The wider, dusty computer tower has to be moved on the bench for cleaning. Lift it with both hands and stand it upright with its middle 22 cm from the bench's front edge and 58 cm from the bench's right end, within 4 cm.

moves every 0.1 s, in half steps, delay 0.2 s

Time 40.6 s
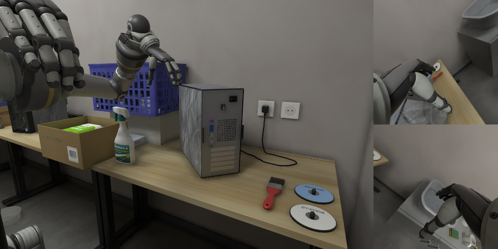C513 R461501318500600500586500449081t513490603i518589604m503590605r489590602l476588586e395471265 L481508427500600500414500551080t513510603i518411604m503410605r489410602l476412586e426517485

hold
Lt506497501i500497499m500499500
Lt531478501i501492497m500492499r500497499
Lt548452489i503479488m500478494r499490496l498496498
Lt542431472i504474481m500472489r497477487l495492494
Lt509426460i504477481m500475486r496474483l492487489
Lt489447468i502488488m500482487r497484489l492488488
Lt484472482i501496496m500492493r498491492l495494494
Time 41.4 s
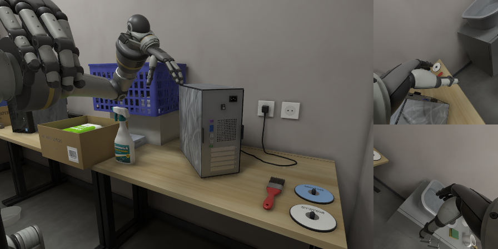C513 R461501318500600500586500449081t513490603i518589604m503590605r489590602l476588586e395471265 L481508427500600500414500551071t553480600i520397597m503395602r489403600l476411585e426517485

Lt494491493m500498498
Lt496497499i499515509m501511507r500502501l499499499
Lt500501502i498536510m501529511r502519511l501508505
Lt501503504i498544502m501546505r503539511l504525509
Lt501503503i498533494m500542496r503543501l505537503
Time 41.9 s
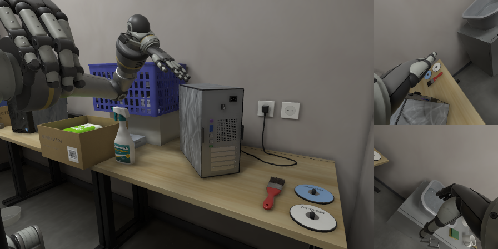C513 R461501318500600500586500449081t513490603i518589604m503590605r489590602l476588586e395471265 L481508427500600500414500551021t552415563i522386588m503377592r485381584l467400575e426517485

Lt501503502r502530496l504530496
Lt502502500i500505497r501514496
Lt502502501r500507497
Ll501503498
Rt506503501i500503499m500501500
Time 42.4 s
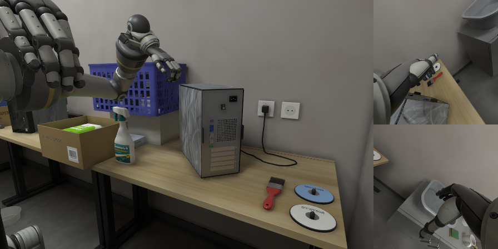C513 R461501318500600500586500449081t513490603i518589604m503590605r489590602l476588586e395471265 L481508427500600500414500551000t552418566i519432589m504428594r489430591l473439579e426517485

Rt531522501i501508497m500508499r500503499 Ll500502499
Rt549548489i503521488m500521494r499511496l498504498
Rt542569472i504526481m500528489r497523487l495508494
Rt509574461i504523481m500525486r496526483l492513488
Rt488553469i502512488m500518487l492512488
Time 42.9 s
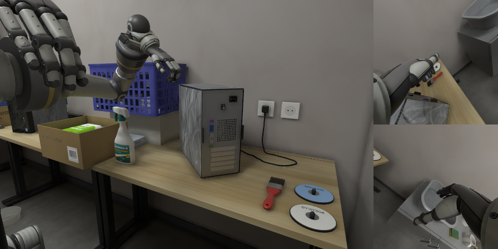C513 R461501318500600500586500449077t544509604i519598600m503599604r489594601l476588585e395471265 L481508427500600500414500551000t554420567i520433588m504429594r489434588l474442577e426517485

Rm500510491
Rt488511494i500503496r499504496
Rt493504498m501502498
R500502504504502500500t496502499r500501498 L510500502493500502500
R501506513509504499500r500500499 L526498505481498506500
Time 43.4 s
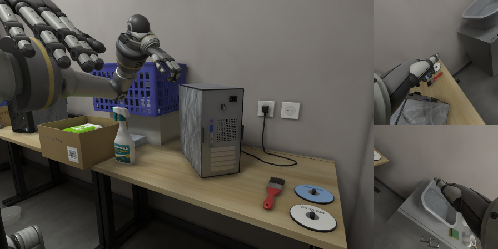C513 R461501318500600500586500449026t552584564i522618585m503627587r485620584l468600575e395471265 L481508427500600500414500551000t554420567i520433588m504429594r489434588l474442577e426517485

R504508523513504499500 L544496513469496509500
R505510532518506498500 L558494518462494511500
R507512537522510500500 L571494522455490513500
R508514541526512499500 L583494529446486512500
R509518548532512499500 L595494538441480514500
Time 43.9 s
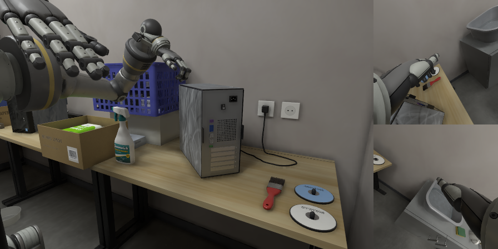C513 R461502321501600508585503447024t547587563i522618585m504629586r485622581l467601575e397473265 L488507429495598483413504549000t554420567i520432588m504429594r489434588l474442577e426519484

R509520555537514499500 L605494544436474516500
R511520556539518500500 L613498545437470519500
R510520557540518502500 L617502542440466524500
R510520559542518503500 L618502532444464528500
R510520557542518503500 L621500520449464534500
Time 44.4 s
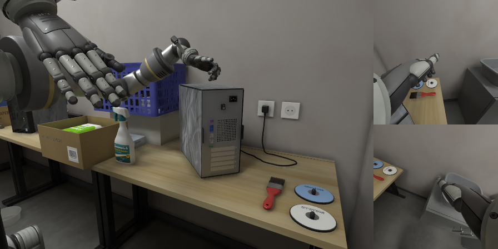C513 R464507337505592539577522440024t547587563i522618584m504629586r485622581l467601574e403480268 L516504438491570429404512524000t554420567i520432588m504429594r489434588l474442577e431517483

R512520558540518502500l500502498 L617490506462464543500
R513520556539520504500 L613476496478462554500
R512520558541518505500l500502498 L582466514501460554500e565392437
R513520556541518505500l499502498e518546515 L539464555525458548500
R512520560540518507500 L503472595536458541500
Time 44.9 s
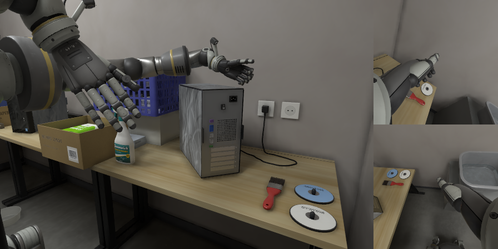C513 R467512354512571569565547440024t547587563i522618584m504629586r485622581l467603573e409491271 L548501442502535406403478490000t554420567i520432588m504429594r489434588l474442577e447493474

R511516562540518507500l499501498 L477476611537462531500
R512522560540516507500l500501498 L467492616536466524500
R516524560542516507500 L466500613533470521500
R515522561542516507500l500501499 L462504612531472520500
R512518564541514505500 L454504611530472518500
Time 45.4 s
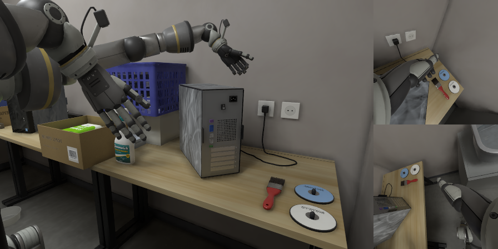C513 R471516371521542588552572454024t547587563i522619584m504629586r485622581l466603572e414505277 L549495467518561423426457448000t554420567i520432588m504429594r489434588l474442577e450478468

R513520563541514505500 L451508608528474517500
R513522563543512506500l500501498 L449514607527474519500
R512522564545510506500 L446514604527476519500
R509520566543510506500 L442514602527476519500
R508520565543508506500l500501499e494564549 L438518601526476521500
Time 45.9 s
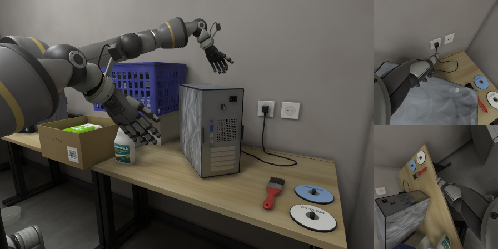C513 R475521387531510595543587477024t547587563i522619584m504629586r485622581l466604571e417523287 L538497495524580445448463423000t554420567i520432588m504429594r489434588l474442577e446476470

R508520565544506504500l500501499e494548543 L437522598526478521500
R510520559542506503500e495540541 L437524592525480520500
R507518556540504502500l499501498e494540545 L440522584523482517500
R506516552535502503500e491540546 L445520573521484517500
R506516545531502503500i500501499e491536546 L449518562520486516500
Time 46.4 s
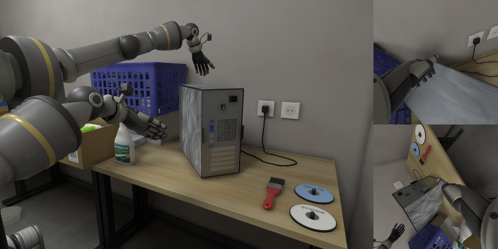C513 R478525406539470587538592514024t547587563i522619584m504629586r485622581l467604571e415539300 L520503526516595473475478406000t554420567i520432588m504429594r489434588l474442577e443477473

R509514540527502502500l500501499e491530541 L456520554518488515500
R506514534523502500500l500501499e489528541 L461524545516490515500
R506512528519502501500i500501499e488528538 L467526537513492511500
R507508522515502501500i500501499l500501498 L474526529509494510500
R504504512508502501500 L485518518506496507500
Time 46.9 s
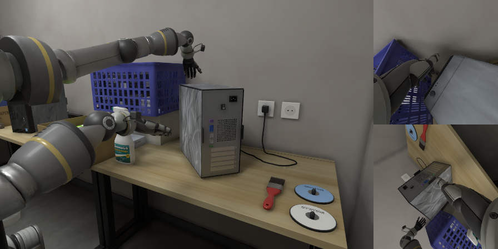C513 R480528418541448575536584539025t547587563i522620583m504629586r485622581l466603572e413548312 L506509543504600492490492401000t554420567i520432588m504429594r489434588l474442577e440480476

R503504503i500501499 L493508506
Rl500501499 L497500501
Rl500501499
hold
Rl500501498
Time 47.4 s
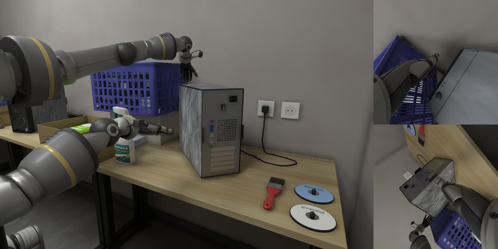C513 R481530421542443570536582545025t547587563i522621581m504629586r485622581l467603572e411552316 L502512548500600496493496400000t554420567i520432588m504429594r489434588l474442577e438482478

L501516503504496500500e496516509
L507542505509492499500
Rl500501499 L512556502511490500500
L511548500511490500500
L510530491508492501500
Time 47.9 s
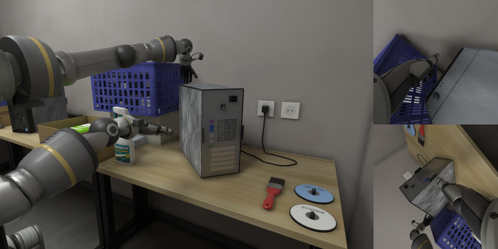C513 R480530420542443570536582545025t547587563i522621581m504629586r485622581l467603572e411552316 L503517549500600500496500400000t554420567i520432588m504429594r489434588l474442577e438485479

Rl499501498 L506514483
L500506477500498500500
L487502472500494500500
Rl500501499 L476502467500490500500t502502501
R500500500502500501500l500501499 L469504463498488499500
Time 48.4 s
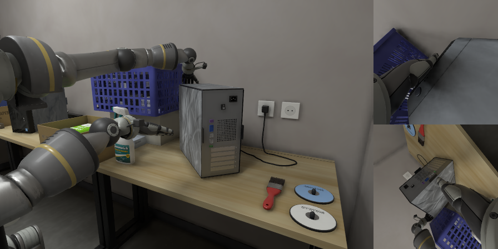C513 R481530421542443570536582545025t547587563i522621581m504629586r485622581l466604571e411552316 L505524547500600506502506400000t553419567i520432588m504429594r489434588l474442577e435487481

L463504452497484501500i499505499
Rl500501499 L456504441497480501500t502503503l499505499
L452504430499478502500m500503499r500505500l499501500
L448506423499476502500t503504504i498511498r500507499
L450506417497474501500t503504505i498512498m500506498r500508499
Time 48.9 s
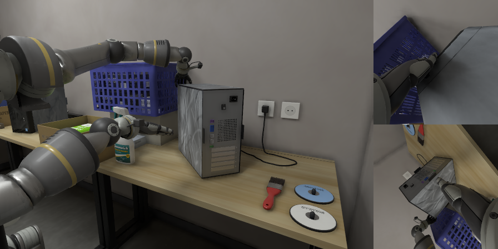C513 R481530421542443570536582545025t547587563i522621581m504629586r485622581l466604571e411552317 L496524540500600506514506401000t552417564i521424589m504426594r489429589l474442577e424478484

L454506412497474503500t503505505i498514497m500507498r500510498
L459506410497476503500t503505505i498515497r500511498
L465506406497476503500t502505505i499516496m500508498r501512498
L470506403497476503500t503506506i499517495m500508498r501512497
L477506403497476503500i499518494e501472487
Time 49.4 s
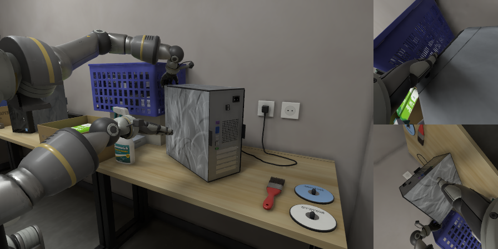C513 R480530421542442570536582545025t547587563i522621581m504629586r485622581l466604570e411552317 L480524522499600506540506408000t553418565i519424589m504426594r488429590l473443577e412469484

L481506403495476502500t503506506i499519494m500507498r501511497e511458476
L487506403495476502500t503506507i499519493e518454470
L494506408497480503500t503507507i500519493r501510497e525458469
L500506415497482503500e525466473
L505506425495486502500i500518492m500503499e527470474
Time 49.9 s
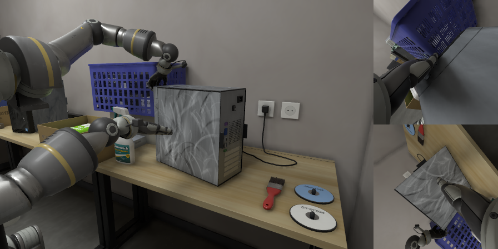C513 R480529421542442570536582545025t547587563i522621581m504629586r485622581l466604570e411552317 L470524502498600506561506421000t554419566i519429589m504430593r489434589l473443577e410460480

L508506434495488502500t504507506m500501499r500506497e525480479
L511506442495490502500i499517492e521492489
L515506450495494502500i499517492m500499500r500505498
L506500468r500504498
L492490488m500498501r500503498
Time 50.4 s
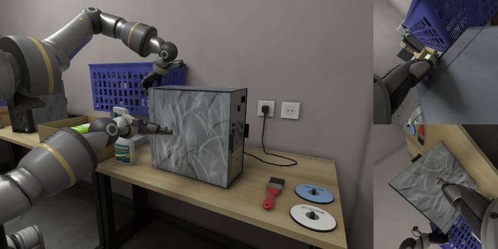C513 R480529421542442570536581545025t547587563i522621581m504629586r485622581l466604570e411552317 L466524488497600505573506432000t554420567i519431588m504433592r489437588l473443577e413452474

L490464498497502501500m500497501r500501499
L500430496r500497501
L513426494498506499500t498496497i500509495r500495502
L523454496496512499500t497495495i500499501r500495502
L532480499491520496500t497495495i500491505
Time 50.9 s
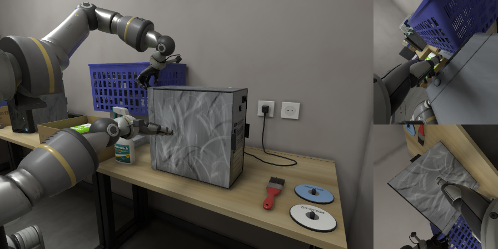C513 R480529421542442570536582545025t547587563i522621581m504629586r485622581l466604570e411552317 L463516485497600504574505433000t557426572i519443583m504430593r489439587l473443577e408448472

L539486500488526493500i500489505
L544486497488530491500i501490504
L546488498489530489500
L545492500487530489500
L543492499486530491500
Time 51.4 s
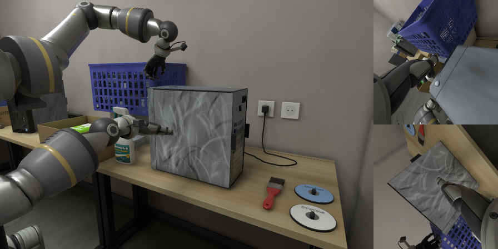C513 R480529421542442570536581545025t547587563i522621581m504629586r485622581l466604570e411552317 L472508484502600496560496420000t554420567i519436587m504429593r489434589l473443577e408449473

L542492501488530491500i500499500
L543494499488530491500
L542496501486530491500
L542496503487530489500
L542496503487530489500
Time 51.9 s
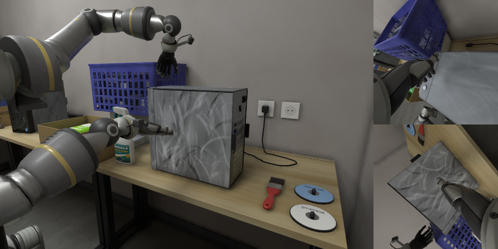C513 R481529421542442570536582545025t547587563i522621581m504629586r485622581l466604570e411552317 L484506484507598483534481408000t554420567i520433588m504429593r489434589l473443577e410454476

L542498503486530491500
L542500503488530491500
L542500503489528489500
L541498505487528489500e520540514
L541500505486530491500e524546516
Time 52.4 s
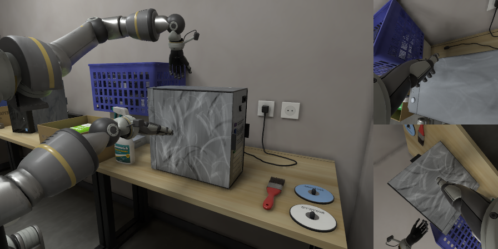C513 R481530421542442570536582545025t547587563i522621581m504629586r485622581l466604570e411552317 L496505484509594468505468406000t554420567i520432588m504429593r489434589l473443577e413461480

L542504507488530491500
L542504507488530491500
L540504507486530491500
L543506506486530491500
L542508507488528491500
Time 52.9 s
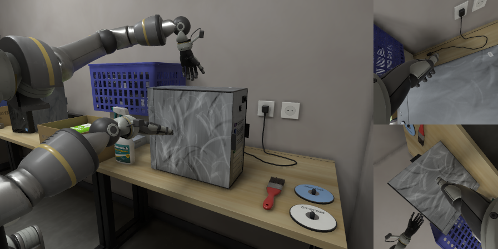C513 R480529421542442570536582545025t547587563i522621581m504629586r485622581l466604570e411552317 L507505485506589455475458413000t554420567i520432588m504429593r489434589l473443577e420471483

L538508508488526491500
L530510505490520492500
L522512504494516493500
L514510503497510497500
hold
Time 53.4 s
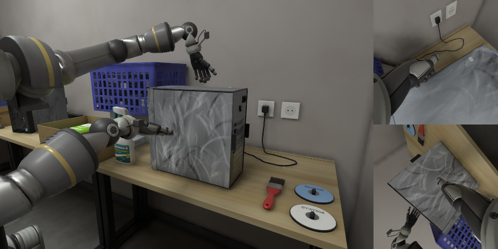C513 R481530421542442570536582545025t547587563i522621581m504629586r485622581l466604570e411552317 L517507487500583444452451427000t554420567i520432588m504429593r489434589l473443577e430480482

hold
R500496500 L501502503
R500480506500496504500 L506510517502508501500
R501462515502492507500 L511526528502516505500
R502458518501492509500e534448494 L507550522502518505500
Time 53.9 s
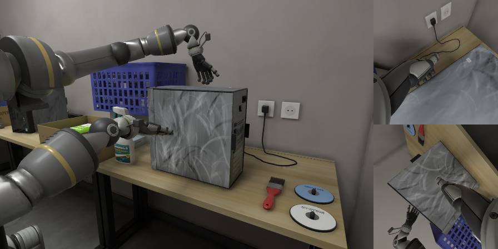C513 R481529421542442570536582545025t547587563i522621581m504629586r485622581l466604570e411552317 L519508488499582443448451430000t554420567i520432588m504429593r489434589l473443577e432482481

R501462513501492509500e533444491 L499562508502516505500
R499468508e524460494 L494542493
R500480504 L490522486
R503488503 L489508485
R503488503 L490502486
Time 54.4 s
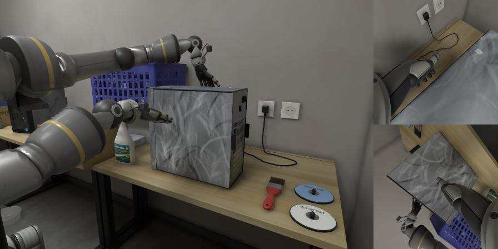C513 R481520424541444572528583548025t547587563i522621581m504629586r485622581l466604570e418540315 L520519492488583445441450437000t554420567i520432588m504429593r489434589l473443577e435487481

R501490503 L489496483
R502492501e505488498 L489492479503500499500
R502494501e508484497 L484488468l501500500
R500494500e507486498 L477484459i500504500
R498496499e504492501 L475482452498500499500i500506500m500504500r500504499l501503499
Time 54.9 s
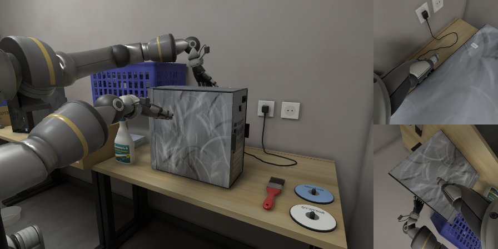C513 R481517425541445572528583548025t547587563i522621581m504629586r485622581l466604570e420538316 L517520488489584447441452436000t554420567i520429588m504427593r489432589l473441577e430483483

R500498500 L475482452497498501500r500505499
R499498502 L474482450496498500500i499507499m500505500
R500498500 L472482449r500505500
R500498500 L472484449m501504500l500499500
R500498500 L475486452497498501500
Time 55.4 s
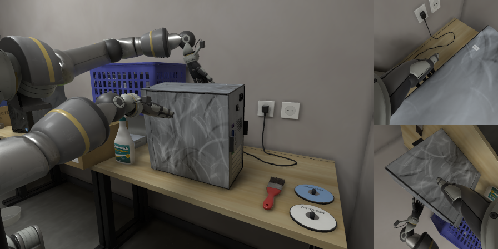C513 R482516426541445572528583548025t547587563i522621581m504629586r485622581l466604570e421536316 L512516478490584446441452435000t554420567i520431589m504428593r489433589l474443576e423478484

L478488457
R500502500 L479490460498498499500i501498500
R496508494503500499500 L480492462i501497501m500501500
R493514489 L481494465m499500500
R494520487500500500500 L482494470m499498500r500500499
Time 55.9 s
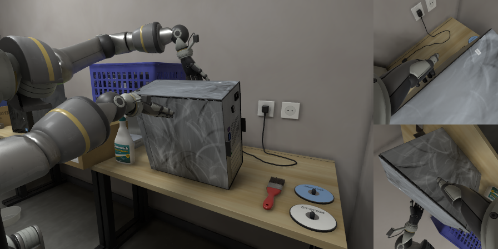C513 R482516426541444572528583548025t547587563i522621581m504629586r485622581l466604570e421536316 L506512467491583445442451435000t554420567i519436587m505431593r489436589l474442576e416474485

R493526489497500501500m500501499 L485494473498498499500r500498500
R495532492495500502500m500501499 L484496475m500498500
R498532495494500504500 L484498475
R499532497492500503500m499499501 L485500473501498498500r500499500
R500532500492500503500i500498502r500499501 L486502475
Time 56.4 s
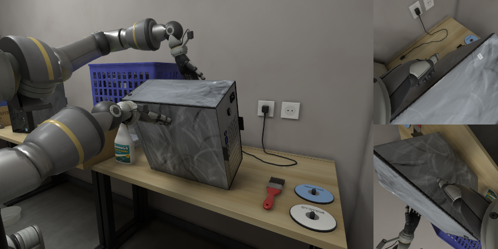C513 R480522423542446573527584547026t547587563i522621581m504631583r485622581l466604570e419540313 L501511458492582444442450435000t554420567i520433588m504430593r489435589l474442576e413471485

R502532505492500505500i500498502m500497504r500499501 L491512484503500499500
R503534510492500505500i501498502m500496505 L497522492503500499500
R505532510492500505500i501499501m500496505 L501538503
R505526510492500505500m500495505r501498504 L506550513501498498500
R504518512492500503500m500494507 L511562521
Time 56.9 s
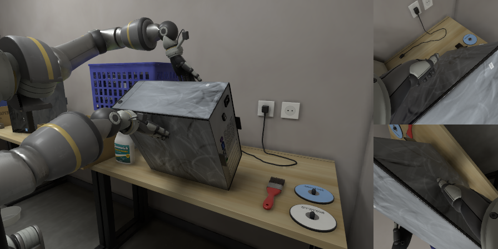C513 R480532422545457578521590537027t547587563i522622580m503632581r485623580l466604570e419538311 L498513452494584445442452434000t554420567i520433588m504429593r489434589l474442576e410470485

R502510511495498502500m501493507r501496505 L516570525501500498500
R503500514496498500500t499500501m501493508r501495507l500499501 L517574528
R504494517497500501500i500496505m501493508r501495506 L517574530500498500500
R504492517497500501500i500495505m501493508r501494507 L518574532
R503494514495498502500i500495505m501493507r501495505l500499501 L519574535
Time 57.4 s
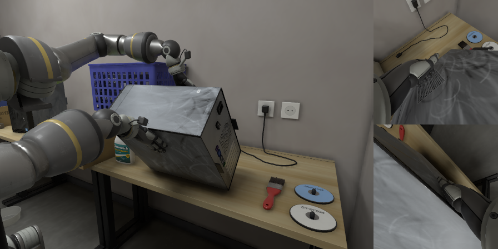C513 R479540420548471583514596525027t547588561i523623578m503631582r485624579l466605569e421533310 L500527456495584446442454433000t554420567i520433588m504429593r489434589l474442576e412473486

R501492513496498500500t499500502m501493507r501497503l500499501 L524574539498498499500
R501490513498498499500i500496504m501493507 L525572546497498501500
R499490513 L527572549495500502500
R499490513501498498500t500500501m501495505 L528570549495500502500
Rt499500501i499498502r500501499 L528566549
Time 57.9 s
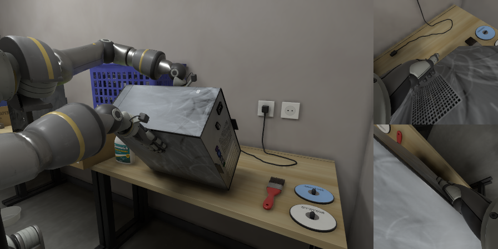C513 R480542420550480584510598518023t548587563i523619583m503626588r485620584l466603571e423530310 L505547466496583445443453433000t554420567i520433588m504429593r489434589l474442576e418480486

Rm501496504r499502498 L525562546497498501500
Rt499500500i499499501m501497504 L522560543
Rm501497503 L521558540
Ri500500501m501498502 L517554534
Rt501500500m501499501 L513546526
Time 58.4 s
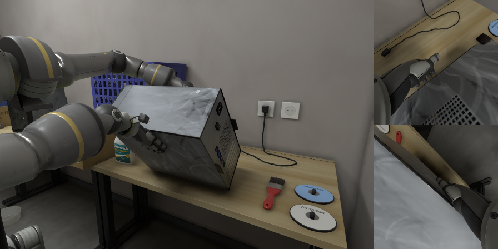C513 R479542420549480585510598517022t547587563i522618584m504626589r485622582l466603571e422530310 L513567479494581442444449435000t554420567i520433588m504429593r489434589l474442576e428490485

Rt500501500i500501500 L509536516
Rt501500500i500501499m500500501 L503524508
Ri500501498m500500501 L500514504
Ri500500499
Rt501499500i500501498m500497503
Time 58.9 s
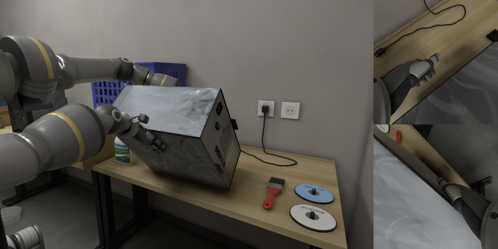C513 R479542420549479584510598518023t546588562i522620583m504627588r485622582l466603571e422530310 L516577485495581442444449434000t554420567i520433588m504429593r489434589l474442576e434497482

Rm500500499
Ri501502497
Rt501500501
R504486512t500500501i500502497m499501499 L498500495
R503486514i500502497e509478510 L493500485
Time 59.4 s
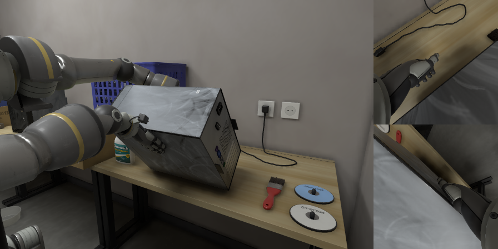C513 R479542420550479584510598518023t545588562i522619583m505628587r485622582l466603571e422531310 L516578485495581442444449434000t554420567i520433588m504429593r489434589l474442576e435497482

R503486516498498499500t502499500i500502496 L490506475503502499500
R503486516t502499500i501501496 L489516466
R504486517 L488524463501500498500
R505484515i500500498 L487524467
R503484514i500499501 L488518476
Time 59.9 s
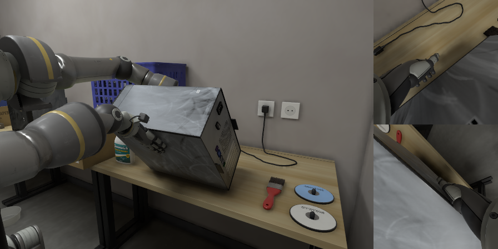C513 R480541421550479584510598518024t546588562i522620582m504629586r485622582l466603571e423529310 L515579481495582443443450434000t554420567i520433588m504429593r489434589l474442576e433495483

R503486514 L491510484
R503484514499498497500i500499503 L493500491
R503484514i500499502 L496494494t500499500
R505482515501498498500i500500501 L497492492t499500501
R505480515501498496500t501499501 L495488490t500500501l500502500
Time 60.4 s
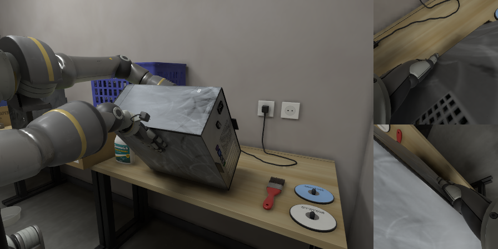C513 R480541421550479584510598518024t546587562i523620581m504629585r485622582l466603571e423529311 L512583473496582443443451434000t554419566i520433588m504429593r489434589l474442576e433494483

R507478515 L493486489t501501501
R507476515501498496500r501500500 L494482487i499504498l500505499
R506474517i500499501 L495478485t501502501l500506499
R504472519t502498502r501499501l501499501 L494476483i500508498l501510498
R503470520502496494500l501499502 L494474483t502502502i501510497l501512497
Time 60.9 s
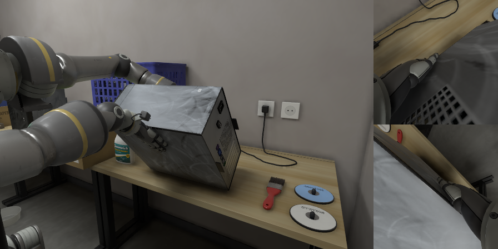C513 R481540422551479584510598519025t546588562i522621581m503630584r485623580l466604571e423529311 L511581473495582443443450434000t553418566i519426590m504429593r489433589l473436578e431493484

R503468520t503498502m501498502 L494470483t502502502r501504499l502514496
R500466522m501498503r501497503l501498503 L494468481i501513497m501503499r501505499l502515495
R498462523i501498502m501497503 L495464479503498499500t502503503i501514496r501506498l503516495
R497456525l501496504 L495458479i501516496m501504499r501507498l503517494
R496450526m501497503 L495454479t503504503i501517495m500505499r501508498l503518493
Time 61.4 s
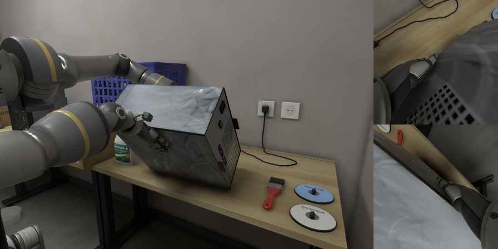C513 R482540421551479583509598519026t547587562i522621580m503630584r485623580l466605570e423529310 L511580473494581441443449435000t553418566i518423590m504427594r488430590l471434579e430492484

R496448528l500497503 L494454481i501518495m500506499l503519492
R494450528i500498502m500497504l500496504 L494454481t502504504i501520494r501509497l503520492
R496452526t499499502r500497504l500497504 L495454479t502504504i501521493m501506498r501509497l503520491
R496454526i500498503m500496504 L496456477t502504504i501521492r501509497l503518490
R496458526t499500501i500498503m500496504l500496504 L496460477i501522491r501509497l503519490e490492503
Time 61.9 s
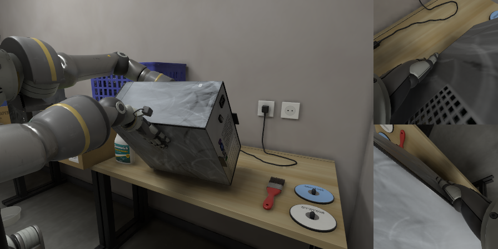C513 R482537421550479584510598519026t548587562i523621581m504630584r485623580l466605569e424527310 L510577473495580440443448436000t554419566i519424590m504428594r489431590l471435579e429490485

Rr500496505l500496504 Lt501504505i500522491m500505498r501508497
Rm500496504r501496505l500496505 Li500522490m500504499r501508497l503518491
Rm501496505r501496505 Lt499503504i500522490l503518491
Ri501499502r501496504l501496505 Lt499503504i500523490m500503499l503519491
R496464528r501496505l501495505 Ll502519490
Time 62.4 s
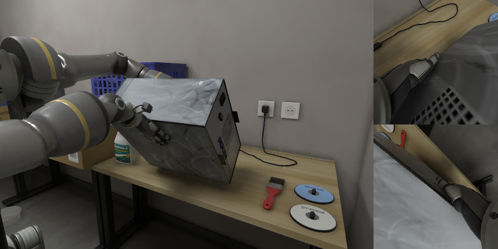C513 R482535421550479584510598518025t548587562i522621581m503629585r484623581l466604570e424526310 L511575473495580440443449436000t556420567i519427589m504430593r489434589l472438578e428490485

R496460528t498500502i501498502 L496466477i499523490m500502499r500506497
R496454528i501498501r502497504l501496504 L494462481t499502504r500505497
R496448528505496493500i501495505m502497504r502493506 L494454483m499500500l505516490
R495442530t499499502i502499500m502497503r502496503l502497503 L491448484m500499500r500503498
R494436532t498500501m502498503r502495505e515466527 L490444486506496502500t497500502m500499501r500502499
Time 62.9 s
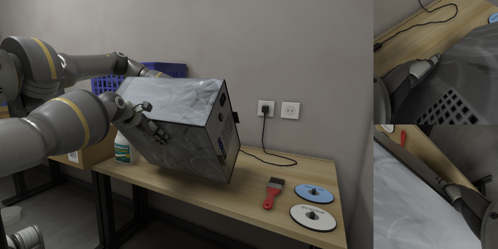C513 R482534421550480584509598518025t548587563i522620582m503629586r484622582l466603572e424525310 L511575474495580440443449436000t556422568i519430589m504432592r489437588l469442578e428490485

R494436534505496493500i501499500m502497503r502497503l502497503e515460527 L488444487m500498501r501501499l503515490
R494440534i501499500r502496504e515458529 L489446489506496500500t496499502m500498501
R494444534505496493500i501499500r502497503e512462530 L488450491506496500500t495498502r501500500l503515490
R493450536505494493500i501499499m501497502r502496504l502496504 L486456492507496503500t495498501l505514490
R493460536505494493500i501499499r502497503 L486464492506494502500t497499501r500499501
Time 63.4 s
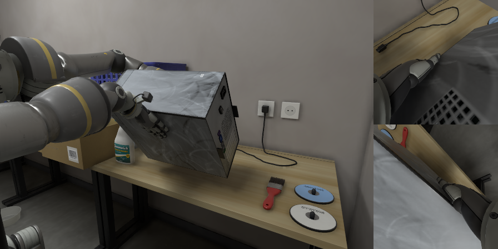C513 R481528422549480585508598518024t547587562i523620582m504629586r485621582l466603572e426519310 L510569476496580440444449435000t556422569i518431590m504430593r489437587l469444577e425488486

R492468538i501499499m501498502 L486474492506494502500t494498500r499499501
R492476538505496493500i501500498m501498501r501497503 L486482492506494502500t498500500r499498501l505513491
R493484536i501500497m501497501 L486488491506494502500t497500501i502518490
R494492534505496493500i501501496m501497502 L489494489t498500501r500498501
R494498532i500500497m501498500r501497504l502496505 L490500486506496502500
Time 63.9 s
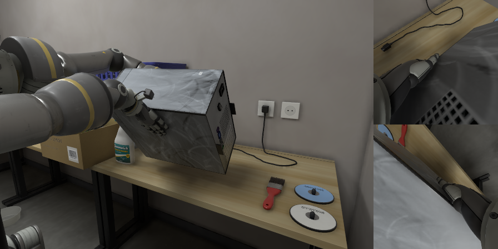C513 R481528425547480586507598518025t547587562i523620582m504629586r486621582l467603572e427517312 L508569479497580441445449434000t554420568i518432589m504430593r489436588l468445577e423487486

R495500530i499500500m500497501 L493502485r500499500l505512490
R493498529504498495500i499499502m500497501l502496505 L494502483t499500501i500517491
R493492529i499499503r501495505l501496505 L495496479l504512490
R496486528504498495500i499498503 L495488479t500501501i500516491l505512490
R496480528i500499502m499498503r501495506 L495482479t501501501l504512490
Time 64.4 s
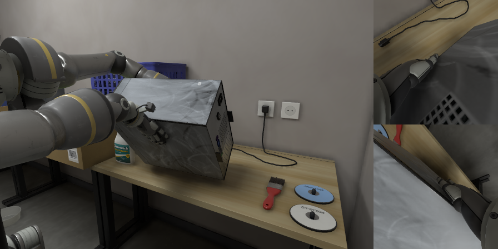C513 R480536427545480587507598519024t547587562i523621580m505628584r486622581l467604571e426522313 L506578482497580441447448433000t552419567i520433588m504430593r489434589l466446577e425489486

R493474529 L495480479
R493470529m499498503 L497478480504496501500l503512490
R496468528m499498503r500495506 L496478481t502502502l503512490
R496468526m499498504r500494506l501495505 L497478484t503502502i501516492l502513489
R497470525503500497500 L498482489504498501500i501515492l502513490
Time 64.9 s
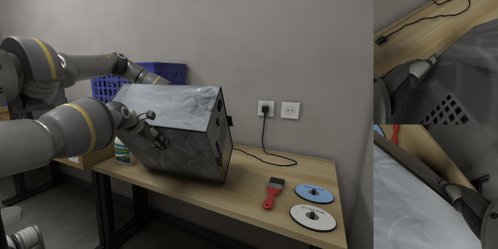C513 R480541427545479587507598519024t546587562i523620581m504628584r486623581l467604571e425525314 L506582482498580440447448433000t552419567i519433588m504430593r489434589l466446577e427491485

R497472525503500499500i499500501m499497505r500494507 L499486491l501513490
R500474523t499500500r500495506 L500490496t501502502l500512491
R500476522501500498500m499498503r500495505 L499492497504500501500t502503502l500511492
R501480520m499498502r500492508e507484520 L498494499502500501500i499511494l499510493
R501480520503500499500t499501500m499497503r500495504l500495505 L500496500t501502502i498510495l499509493
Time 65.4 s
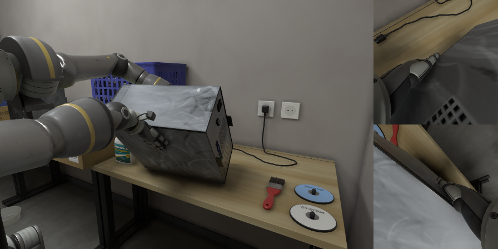C513 R480541427545480587507598519025t546587563i522621581m504629586r486622582l467604571e425525314 L506583482498580440448448432000t555419567i521436587m504430593r489434589l467449574e428492485

R502482518i501500499 L499498502t500502502i498508496l498508495
Rt500500499m499499501r500496503 L497498501501500503500i498506496l498507497
Rt501499500r500496503 L498496499i499505497l497506497
Ri500499500m499500500r500496502 Lt497500501i499504498l497506499
Rt501500500i500501498 Li500503498l497505501
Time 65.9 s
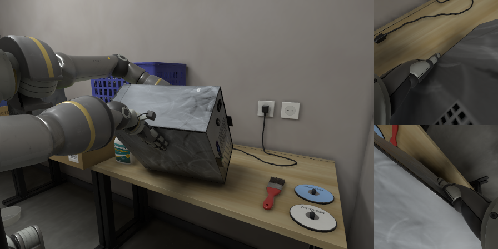C513 R480542426545482587507598517023t545588562i522619583m503627587r485621583l466602572e425523315 L506584483498580440448448432000t557421568i520441585m504430593r489434589l468452570e429493485

Rt501500500m500500499r499496501 Li500500499
Ri500502497 L499498502i500499500l497504500
Rt501499500i500502497m500500499r499499500 L502502511t498500501i500499501l498502500
R501484515i500502497m500501500r500498503 L507498522i500498501l498502501
Rt500499500i500502496r499501500l501496505 L512486530501498498500t499499500i499494503l503495503
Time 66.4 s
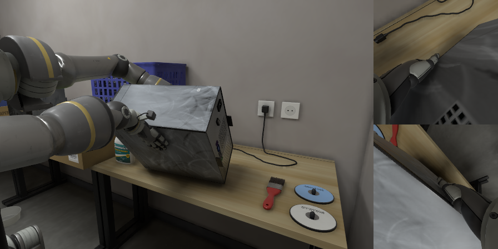C513 R480541427545481587507598518023t546588562i522619583m503628586r485620582l466603572e425523315 L506584483498580440448448432000t554421568i520440584m504430593r489434589l468452573e429493485

Ri500502496r500498503 L512474537503498499500t501499499i499494503l505492503
R501486513i500502496m501500499r499499502 L513464539503498499500i500495502l505492502
Rt500500501i500502496m501500500l500497504 L509458531l503495501
Rt499501500i500502497r499498503l500495505 L501454515503498499500i500499500l501497500
R500486511t498501500i500501498r500497503 L492448493l501498500
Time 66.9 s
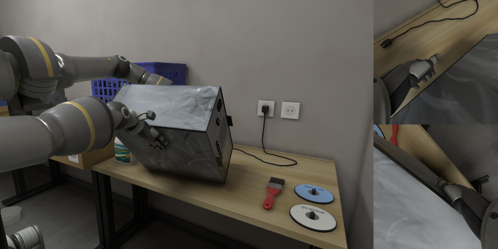C513 R480541427545481587507598518025t545587562i522620582m503629586r485621582l467603572e425523315 L509580491499581441449449431000t554420568i519434588m504430593r489434589l472445576e430494484

Rt497502500r500497504l500494506 L483444472501498498500l501499500
R499484513505502498500m500501499r500496504l500496504 L476436457
Rt497501500i500501499l500497503 L472428449500498500500e452456508
R499482513505500498500t499500500i500501498r500497504 L473426447
R501480515506498496500t499500500m500501499r500496504l500496504 L476426446500498500500
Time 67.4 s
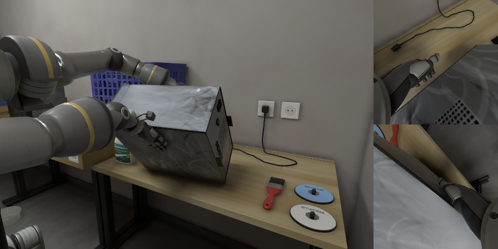C513 R480541426545480587507598519023t544589562i522620583m504629585r485621582l467603572e425524314 L506565487501582442450450429000t554420567i519433588m504430593r489434589l473442577e422485486

R499478513508498497500t502499500r500496504 L473424447503498499500
R499478513508500495500t503498500i500501498r500497504 L473420447
R498474512511500493500i500500499r500496505 L476420450502500501500
R498468512513498494500i500500499m500499501r500495506l499495506 L480420456
R498464512514498492500t503499501i500500499r500496505l499494506 L483420461500502500500
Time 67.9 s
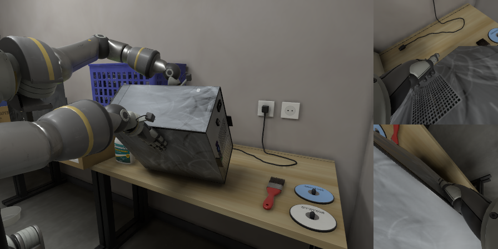C513 R480541426544476587509597522024t542589562i522621581m504631584r485623580l467604570e425526314 L499545472502583444451452427000t554420567i519433588m504430593r489434589l474442577e411473486

R498460512516498491500t504498501i500499500r500495506 L482420468
R498456512518498492500t502499501i500498500m499497503r500494507l499493507 L486426475
R498454512516500491500t498501500m499496505 L490432481500502500500
R499454515515500493500t501500500i501498500r500492509 L492440486499502502500
R499452513517498494500t500501500i500496503m500492509l500493508 L495446492
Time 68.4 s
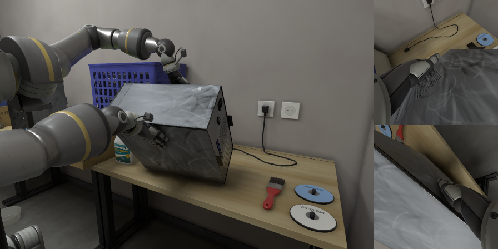C513 R479538426542469585514595528028t545587562i522623578m504633580r485625578l466605569e424529312 L495525463502584445451453427000t554420567i519433588m504430593r489434589l474442577e404465484

R499448513518498492500t501500500r500491510l500492508 L497456497497502501500
R499446513518500492500t501500500i500496505m500491511r500490510l501493507e498504510 L499468502
R499448513517500494500m500490511r500489510e500504511 L503480510497502501500
R501450513515498493500i500498503l501496503 L506492517
R502456511515498493500i500501500m500492508r500491508l500502498 L510500523497500501500
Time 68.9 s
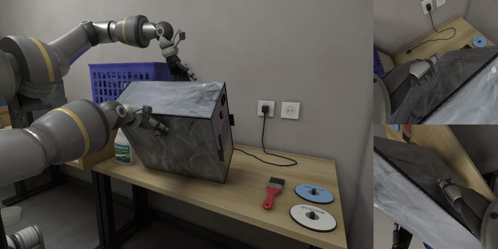C513 R479529426539459583519591536026t546588562i523621578m504632581r485623579l466599575e423529312 L494510460500583445450452428000t554420567i519433588m504430593r489434589l474442577e403462483

R503458510515500493500i500502500m500492508r500493507l500505495 L511502528497500501500
R502460511516500491500i500501501m500492508 L510504530
R502462511516500491500r500495506l500504496 L511504528500502500500
R502464511515502493500m500493508r500496504 L511504528502502501500
R502468511513502494500m500494506 L511504528503502499500
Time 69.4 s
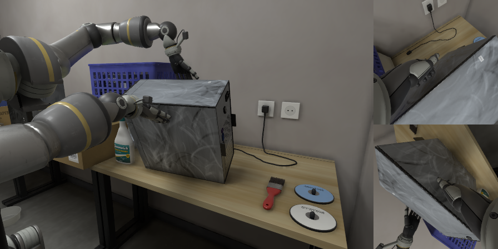C513 R479519428536449579523586545025t547587562i523621580m504628586r485616587l467601574e424529314 L496510466498582443450450429000t554420567i519433588m504430593r489434589l474442577e406464483

R506472513m500496504r500506494 L511506528503502499500
R507476515m500497503r500508493 L512506526503500499500
R506482513503500499500m500500501 L513508528502500501500
Rm500502499r500504496 L514510531502502501500r500501500
R498498499m500506494 L515512534
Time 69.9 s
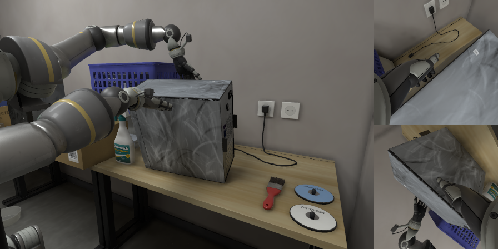C513 R480511431534442574527581552021t547587562i523620582m504622593r485618586l466603572e424530319 L500511474498583445449452429000t554420567i519433588m504429593r489434589l474442577e408466484

R498502495m500504495 L514512535
R498504495m500504495 L516514536499502502500
R497504497m500503497 L515516534
R498504495 L514518531m500502500
R498506495 L513518528497502501500
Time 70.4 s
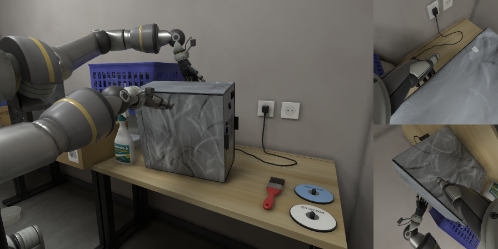C513 R480510431534441573527581552023t547587562i523620582m504627588r485621582l466603572e423531319 L504514484497584446448452429000t554420567i519432588m504428593r489433589l474442577e414470484

R498506493 L510518523497502503500r500503500
R498506495 L510516519i500503501m500503500
R496506494 L507516511m500504500r500504500
R497508492 L503514508i500504501
R497508492 L503512503i500505501m500505499r500505500
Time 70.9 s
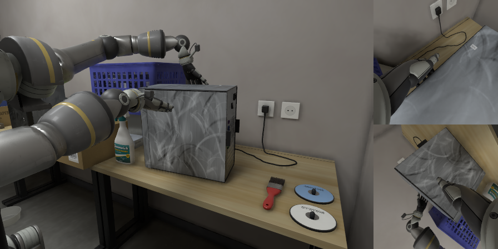C513 R480512431534441573527581552025t547587562i523620582m504629586r485622582l466603572e423532318 L508518494496584445448452430000t554420567i519430588m504427594r489432589l474442577e420475484

R496510494 L502510501499502504500i500506500
R496510494 L502504501i500506500r500505500
R498510495 L504502506i500505500
R498508495 L506500507
L502498505m500498500r500499500
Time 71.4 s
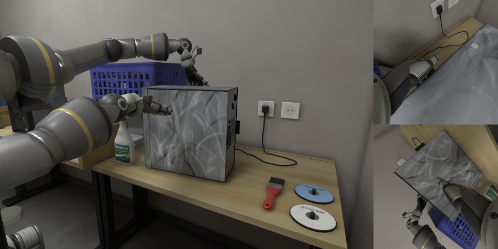C513 R479515429534441573527581552025t547587562i523620582m504629586r485622582l466603572e422535317 L510520498494584445448451430000t554420567i520432588m504431593r489436589l474442577e423478484

R500502500 Li500498500r500497500
Li500497500m500498501
hold
R498500495 L504498506r500499500
R494500487 L508492518
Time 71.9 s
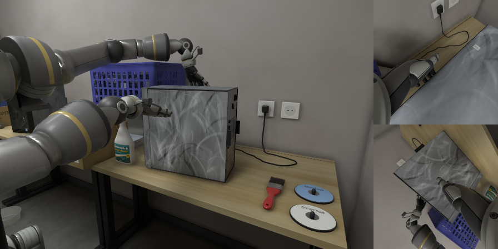C513 R479516429534441573527581552025t547587562i523620582m504629586r485622582l466603572e421535317 L510520499494583445448450431000t554420567i520434588m504430593r489435589l474442577e425479484

R493500478 L509474521
R490500470e495500468 L507444511
R486498465 L501418498
R483498461 L495406485
R483500459 L491410469
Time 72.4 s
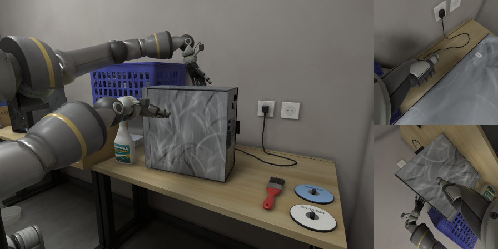C513 R478516425534441573527581552025t547587562i523620582m504629586r485622582l466603572e420536312 L512516502494583445448450431000t554420567i520433588m504430594r489434589l474442577e429479482

R485500460 L487422450
R485500460 L482434433e469458497
R484500462 L480446424
R484498462 L478458417498500499500
R486500463 L478472412
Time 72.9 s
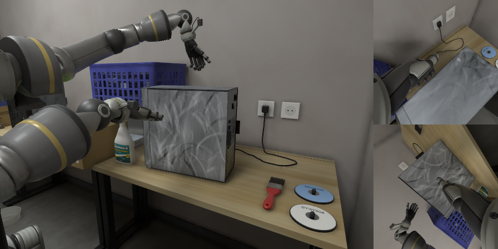C513 R474516415534441573527581552025t547587562i523620582m504629586r485622582l466603572e417538302 L510493494494583445448451430000t554420567i520433588m504430594r489434589l474442577e427469479

R486500463 L477480414
R487500465 L478484421
R489498472e490490470 L484488434e484482496
R493500480 L491494452
R494500487 L494498472
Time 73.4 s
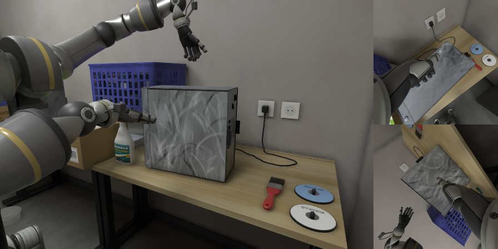C513 R470516403534441573527581552025t547587562i523620582m504629586r485622582l466603572e413538292 L503484469494583445448451430000t554420567i520433588m504430594r489434589l474442577e418464480

R498500495 L498498489
hold
hold
hold
R500500500
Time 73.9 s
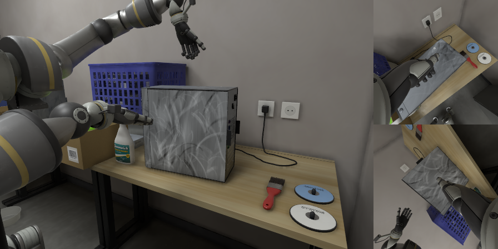C513 R468516400534441573527581552025t547587562i523620582m504629586r485622582l466603572e412537288 L502483462494583445448450431000t554420567i520433588m504430594r489434589l474442577e417461479

hold
hold
hold
hold
hold
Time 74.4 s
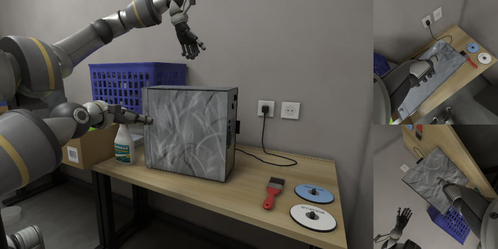C513 R468516400534441573527581552025t547587562i523620582m504629586r485622582l466603572e412537288 L502483462494583445448450431000t554420567i520433588m504430594r489434589l474442577e417461479

hold
hold
hold
hold
hold
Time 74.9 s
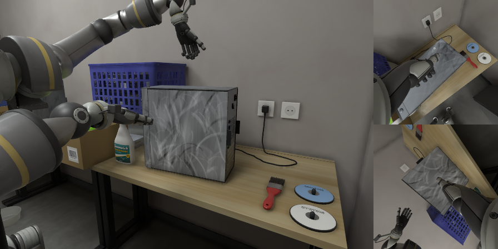C513 R468516400534441573527581552025t547587562i523620582m504629586r485622582l466603572e412537288 L502483462494583445448450431000t554420567i520433588m504430594r489434589l474442577e417461479

done
